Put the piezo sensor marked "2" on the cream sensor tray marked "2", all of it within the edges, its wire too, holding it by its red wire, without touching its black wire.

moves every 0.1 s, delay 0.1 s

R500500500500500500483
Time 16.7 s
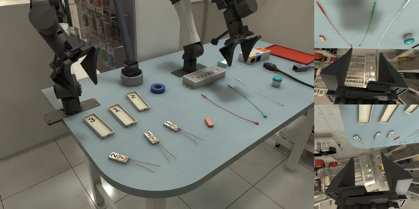C532 R451587403559576473552490585075 L582596476529583452590494543075

R502501498
R505501494502499499470
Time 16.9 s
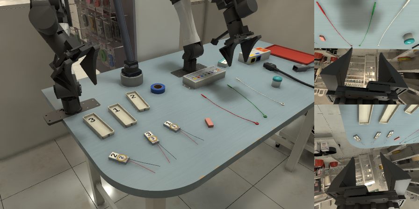C532 R451587403559576473552489585060 L582596476529583452590494543075

R511502487503499498500
R519504478505498497483
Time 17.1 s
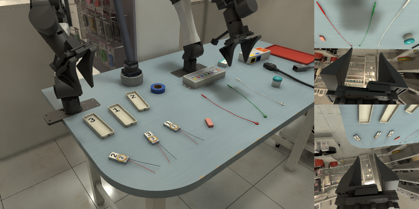C532 R452587402559576474552488585040 L582596476529583452590494543075

R529505466506498496500
R538505455506498495484
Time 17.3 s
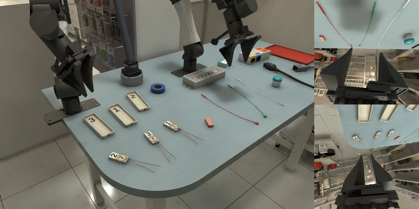C532 R454588398561576477551485585024 L582596476529583452590494543075

R543508448506498495500
R544511446506498495500
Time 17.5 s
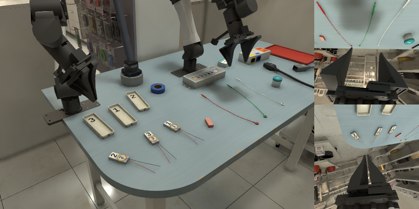C532 R460590391563576481550480584006 L582596476529583452590494543075

R544514447506498495500
R545517447507498495500
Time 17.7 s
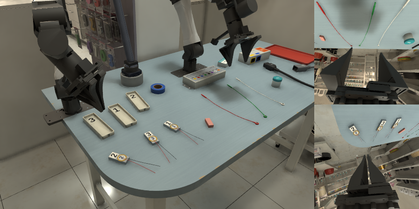C532 R467592382565575485548476584006 L582596476529583452590494543075

R544522451507498496500
R541528456506498496500
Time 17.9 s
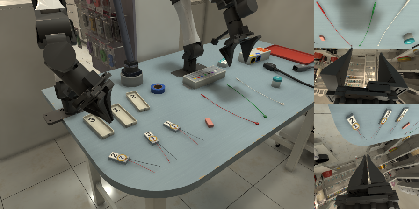C532 R474595373567574488547471584006 L582596476529583452590494543075

R533532470
R524535485502499498500
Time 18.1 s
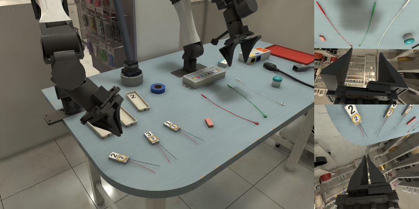C532 R480600366568573492545468583006 L582596476529583452590494543075

R516532497
R511529504
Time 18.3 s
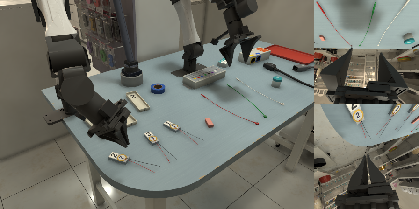C532 R483605363568573492545467583006 L582596476529583452590494543075

R506525508
R504520507502500500500
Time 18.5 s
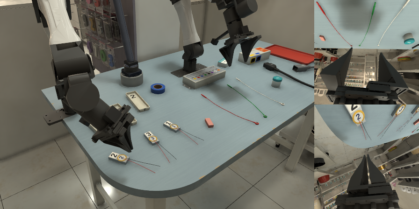C532 R485609364569572492544467583006 L582596476529583452590494543075

R502515505
hold
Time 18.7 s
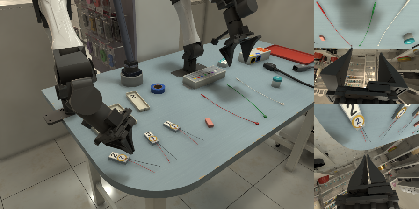C532 R486611365569571492544467583006 L582596476529583452590494543075

hold
R501505503
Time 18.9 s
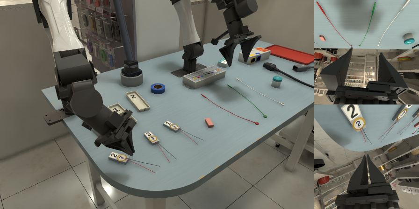C532 R485612365569572492544466583006 L582596476529583452590494543075

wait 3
R504507501502499501500
R507509500503499501500
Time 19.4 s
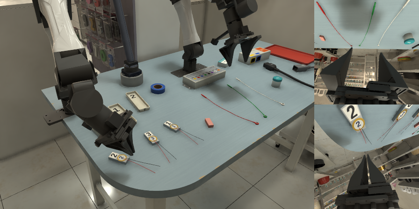C532 R486612365569572492544466583006 L582596476529583452590494543075

R512512497503498501500
R516511494503498501500
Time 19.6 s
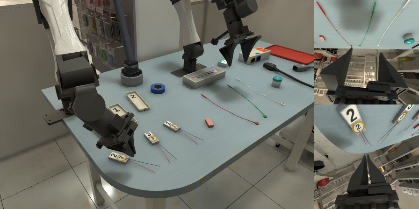C532 R486614366569573495544465583006 L582596476529583452590494543075

R518510493502498500500
R517510495501498500500
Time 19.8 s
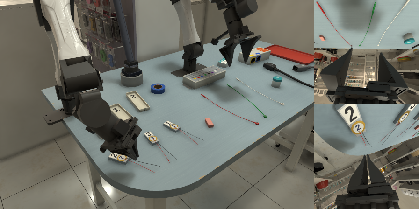C532 R489616365568573497543464583006 L582596476529583452590494543075

R514511499
R511511502
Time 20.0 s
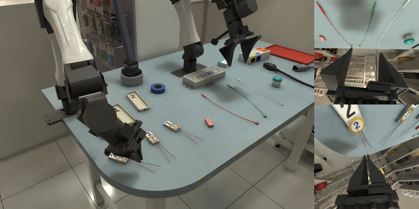C532 R491618364568573498542463583006 L582596476529583452590494543075

R508509503
R505509504
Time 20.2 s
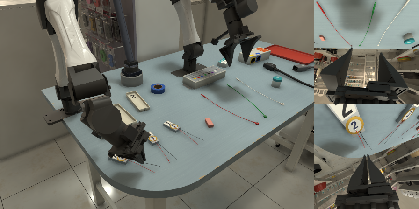C532 R493619364569573498541463583006 L582596476529583452590494543075

R502510505
R500509505
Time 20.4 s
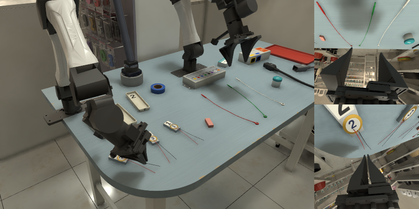C532 R494619365569572497541464584006 L582596476529583452590494543075

hold
hold
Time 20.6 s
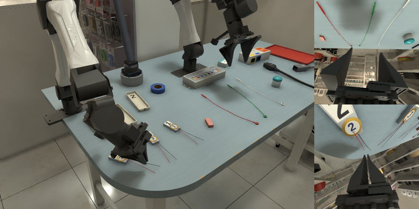C532 R494620365569572498541463584006 L582596476529583452590494543075

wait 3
R500510503
R500515503
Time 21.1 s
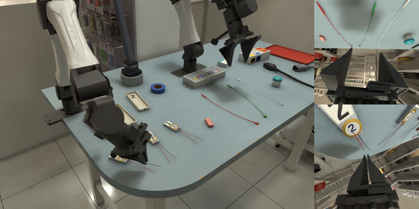C532 R493620365569572498541463584006 L582596476529583452590494543075

R500519502
R500520501
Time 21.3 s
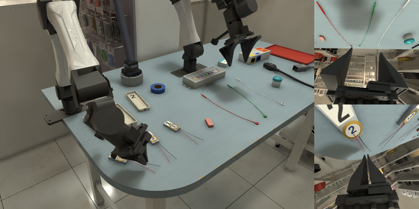C532 R494621365569572498541463584006 L582596476529583452590494543075

R500518502
R500515502
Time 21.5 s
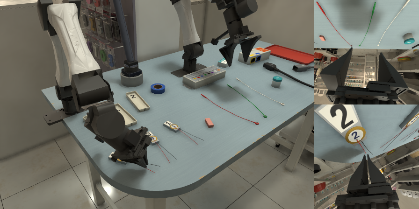C532 R494624365569572498541463584006 L582596476529583452590494543075

R500511502
hold
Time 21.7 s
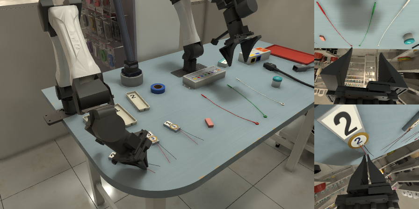C532 R494626365569572498541463583005 L582596476529583452590494543075

R500508502501501501494
hold
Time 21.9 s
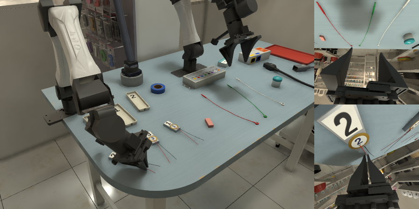C532 R494626365569572498541463584006 L582596476529583452590494543075

hold
hold
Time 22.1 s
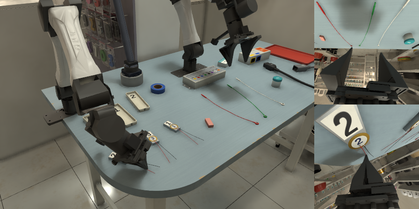C532 R494626365569572497541463583000 L582596476529583452590494543075

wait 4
R500505502
R500500502
R500492502
R499481502
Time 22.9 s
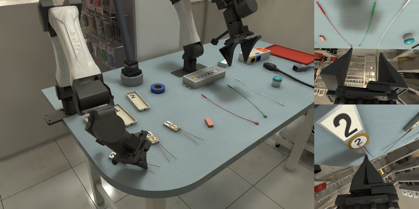C532 R494626365569572498542463583000 L582596476529583452590494543075

R496466501
R492453502
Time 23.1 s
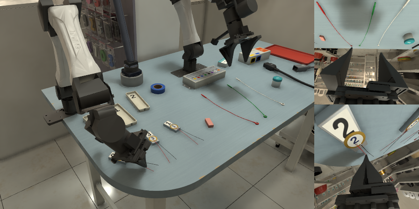C532 R493624366568573499542462582000 L582596476529583452590494543075

R485446508
R478446515498502499500
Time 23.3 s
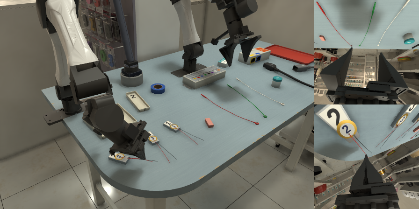C532 R492617367568573499542462582000 L582596476529583452590494543075

R479456531499506500500
R487468547499510500500
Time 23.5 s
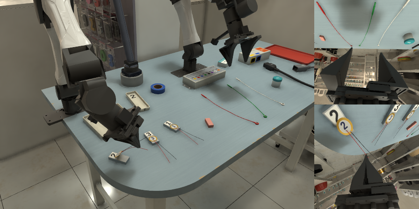C532 R488609370568573498543462582000 L582596476529583452590494543075

R491482561500516501500
R495491568501519502500
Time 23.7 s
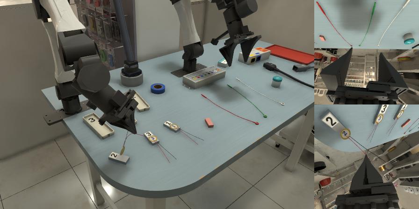C532 R486603378568573492548463580000 L582596476529583452590494543075

R496493568501521502500
R496494566501522502500
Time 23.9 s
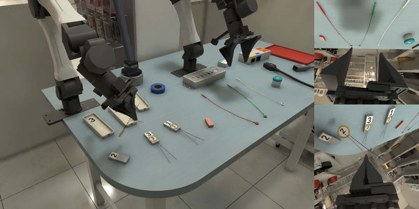C532 R486601390566574486557463574000 L582596476529583452590494543075

R495495565501522502500
R494497566501522503500
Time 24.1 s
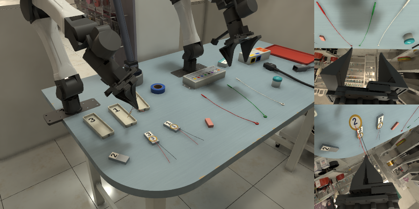C532 R486600400564574478566463566000 L582596476529583452590494543075

R492501567502523504500
R491505567502523504500
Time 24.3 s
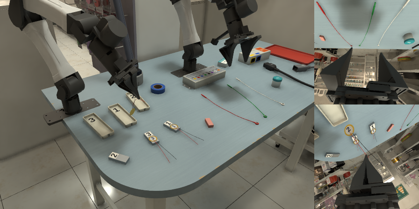C532 R486598412560574471573463557000 L582596476529583452590494543075

R491507565501523503500
R492507562500521503500
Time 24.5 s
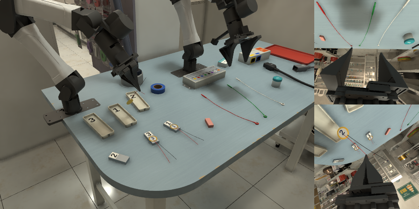C532 R486599423555576465581464547000 L582596476529583452590494543075

R494503556499516502500
R498498550499511501500
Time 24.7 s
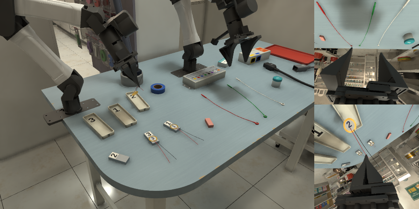C532 R484601434548577459587466537000 L582596476529583452590494543075

R500498543500506499500
R500501537
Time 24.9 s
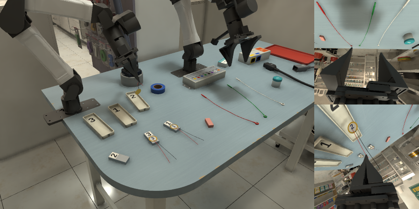C532 R484601442546577456588466532000 L582596476529583452590494543075

R500503530
R500502523
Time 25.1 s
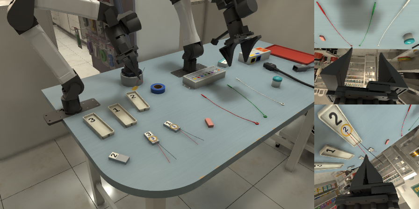C532 R484601448545577455589466531000 L582596476529583452590494543075

R501502517
R501501511
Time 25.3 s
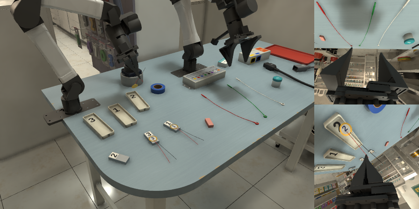C532 R484602451545577455589466531000 L582596476529583452590494543075

hold
R502498503
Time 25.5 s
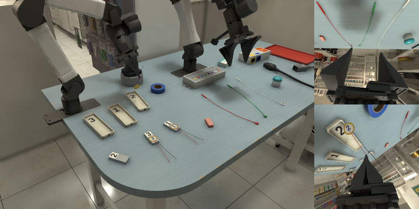C532 R484603453545577455589466531000 L582596476529583452590494543075

hold
hold
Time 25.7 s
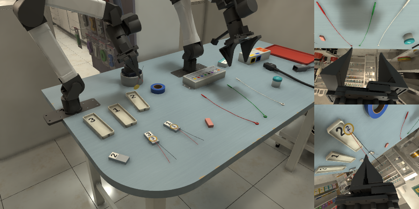C532 R484603453545577455589466531000 L582596476529583452590494543075

hold
hold
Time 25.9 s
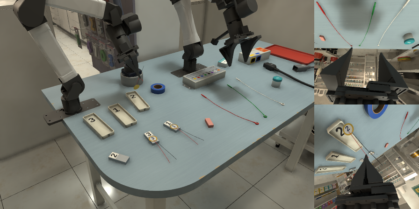C532 R484603453545577455589466531000 L582596476529583452590494543075

hold
R500498500
hold
R498498497
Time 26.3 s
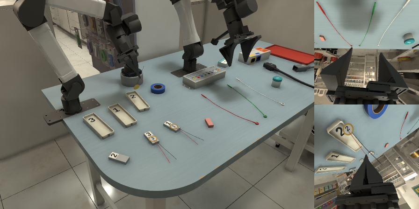C532 R484603453545577455589466531000 L582596476529583452590494543075

R496499495499499499500
R493500491
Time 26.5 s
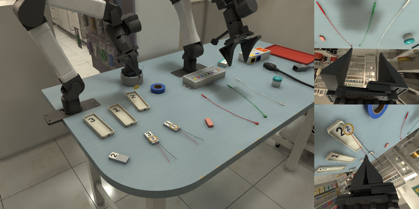C532 R484603453545577455589466531000 L582596476529583452590494543075

R490503488499498500500
R490508486499498500500
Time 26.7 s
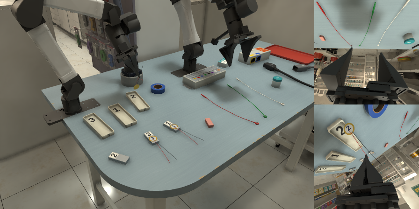C532 R483602453546577456588465531000 L582596476529583452590494543075

R491513486
R495519488500499500500
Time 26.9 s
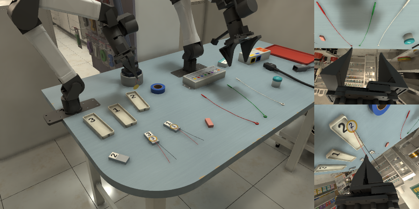C532 R481603450546577456588466532000 L582596476529583452590494543075

R498522490
R501524490
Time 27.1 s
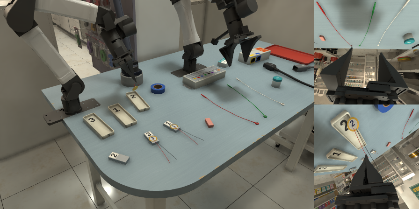C532 R480606448546577456588466533000 L582596476529583452590494543075

R502524489
R503524488
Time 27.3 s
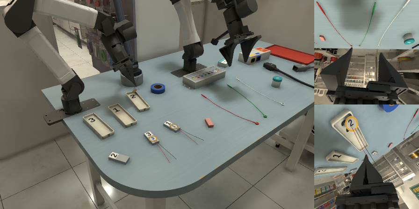C532 R480610447546577456588466533000 L582596476529583452590494543075

R504524488
R504523489
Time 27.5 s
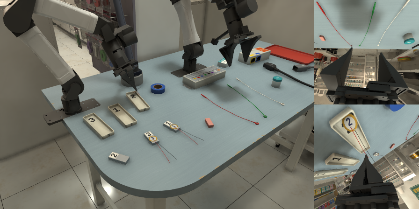C532 R481614445546577456588466533000 L582596476529583452590494543075

R503522490
R501520493
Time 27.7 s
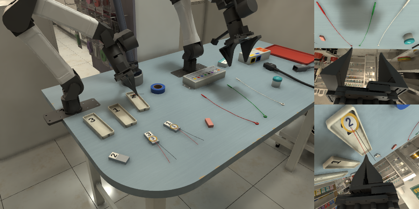C532 R482618443547577456588466533000 L582596476529583452590494543075

R500518495
R499514497
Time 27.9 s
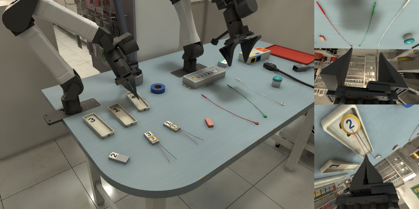C532 R482621442547577456588465533000 L582596476529583452590494543075

R499510498
R499507499
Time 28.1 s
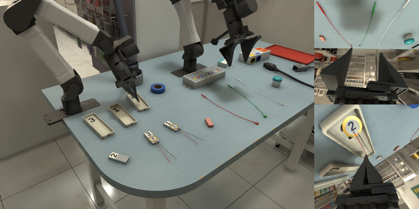C532 R483623441547577456588465533000 L582596476529583452590494543075

hold
hold
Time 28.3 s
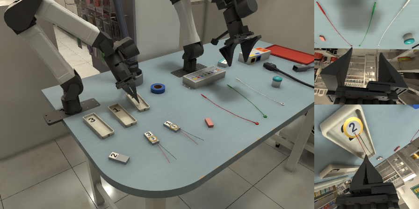C532 R483623441547576456588465533000 L582596476529583452590494543075

hold
hold
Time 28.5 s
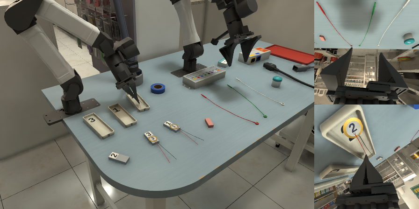C532 R483624441547576456588465533000 L582596476529583452590494543075

hold
hold
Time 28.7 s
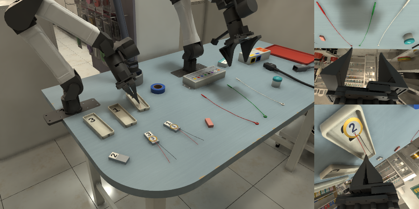C532 R483624441547576456588465533000 L582596476529583452590494543075

hold
hold
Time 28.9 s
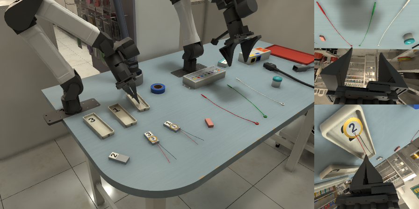C532 R483624441547576456588465533000 L582596476529583452590494543075

hold
hold
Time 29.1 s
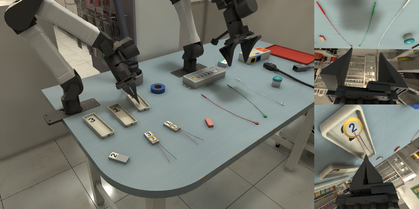C532 R483624441547576456588465533000 L582596476529583452590494543075

R498505500
R498506501500500501500
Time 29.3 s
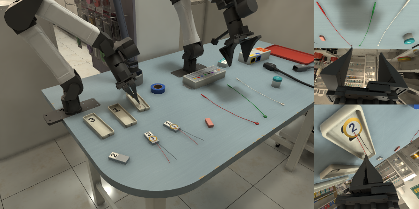C532 R483624441547576456588465533000 L582596476529583452590494543075

R498505502500500500500
R498504501
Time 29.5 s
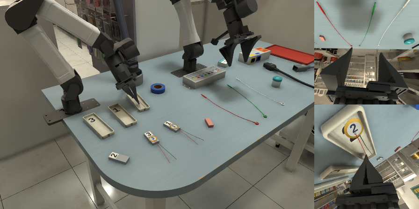C532 R483624441547577456588465533000 L582596476529583452590494543075

hold
hold
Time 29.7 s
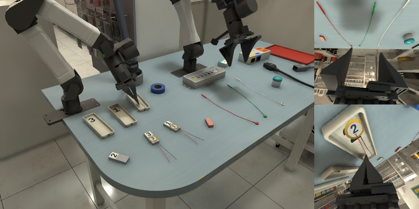C532 R482625441547577456588465533000 L582596476529583452590494543075

R499502501
hold
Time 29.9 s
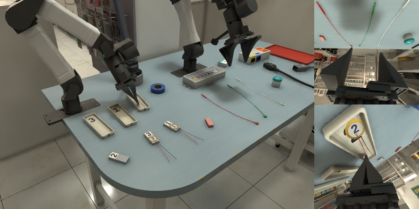C532 R482625441547577456588465533000 L582596476529583452590494543075

hold
hold
R499502500499501500510
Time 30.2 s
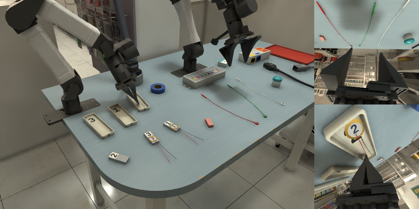C532 R482625442547577456588465533000 L582596476529583452590494543075

R499502500499501500508
hold
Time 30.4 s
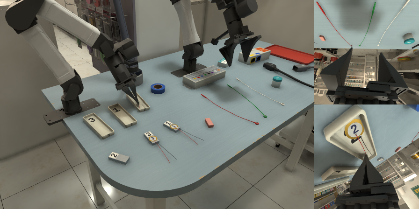C532 R482625442547576456587465533008 L582596476529583452590494543075

hold
R498497499
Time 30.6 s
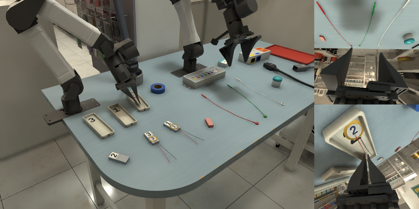C532 R483625442547576456588464533006 L582596476529583452590494543075

R498488498
R499476497
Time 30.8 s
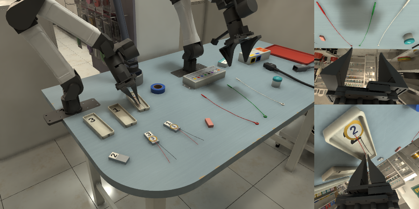C532 R482625442547576456588465533006 L582596476529583452590494543075

R502464496
R504456494
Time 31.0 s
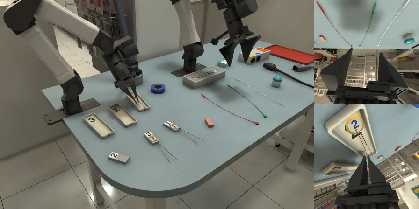C532 R481621441546577455588466533006 L582596476529583452590494543075

R503453491
R503454488501500499539
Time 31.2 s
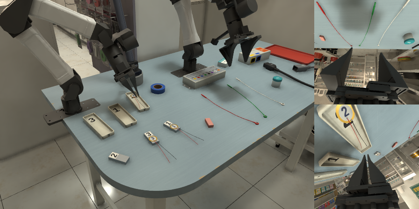C532 R482614440547576455588466533006 L582596476529583452590494543075

R503457487
R504463487500499500540
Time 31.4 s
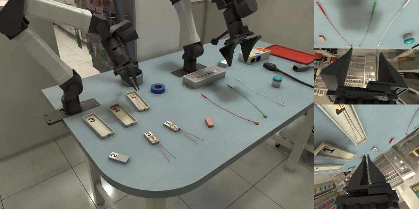C532 R483607438547576455588465532006 L582596476529583452590494543075

R503472490500499500540
R502480493500500500540
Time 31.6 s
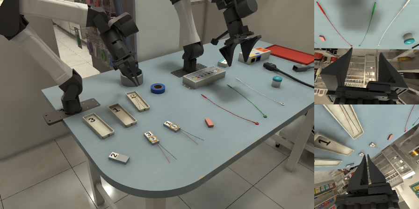C532 R483601436546577455588466533006 L582596476529583452590494543075

R501488496500500499540
R501493499500500499540
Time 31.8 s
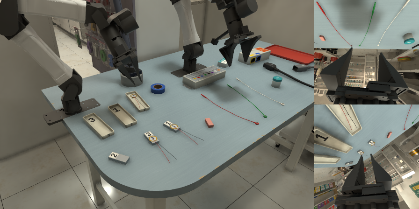C532 R483599435546577455588466533034 L582596476529583452590494543075

R501495500501499499531
hold
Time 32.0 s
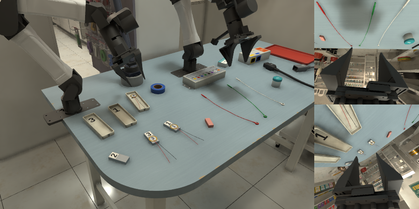C532 R483599434546576455588466533062 L582596476529583452590494543075

hold
hold
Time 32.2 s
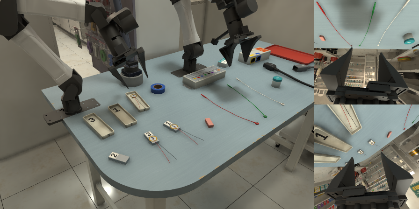C532 R483599434546577456588466533075 L582596476529583452590494543075

hold
hold
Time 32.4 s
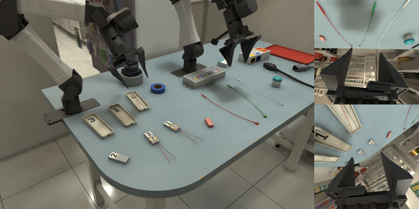C532 R483599434546577456588466533075 L582596476529583452590494543075

hold
hold
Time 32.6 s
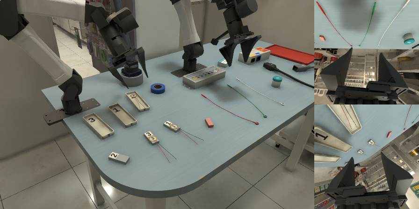C532 R483599434546577455588466533075 L582596476529583452590494543075

hold
hold
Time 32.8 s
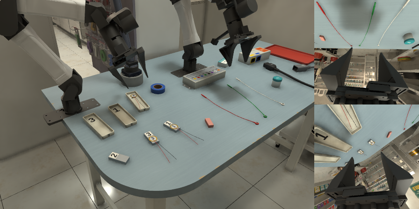C532 R483599434546577455588466533075 L582596476529583452590494543075

done
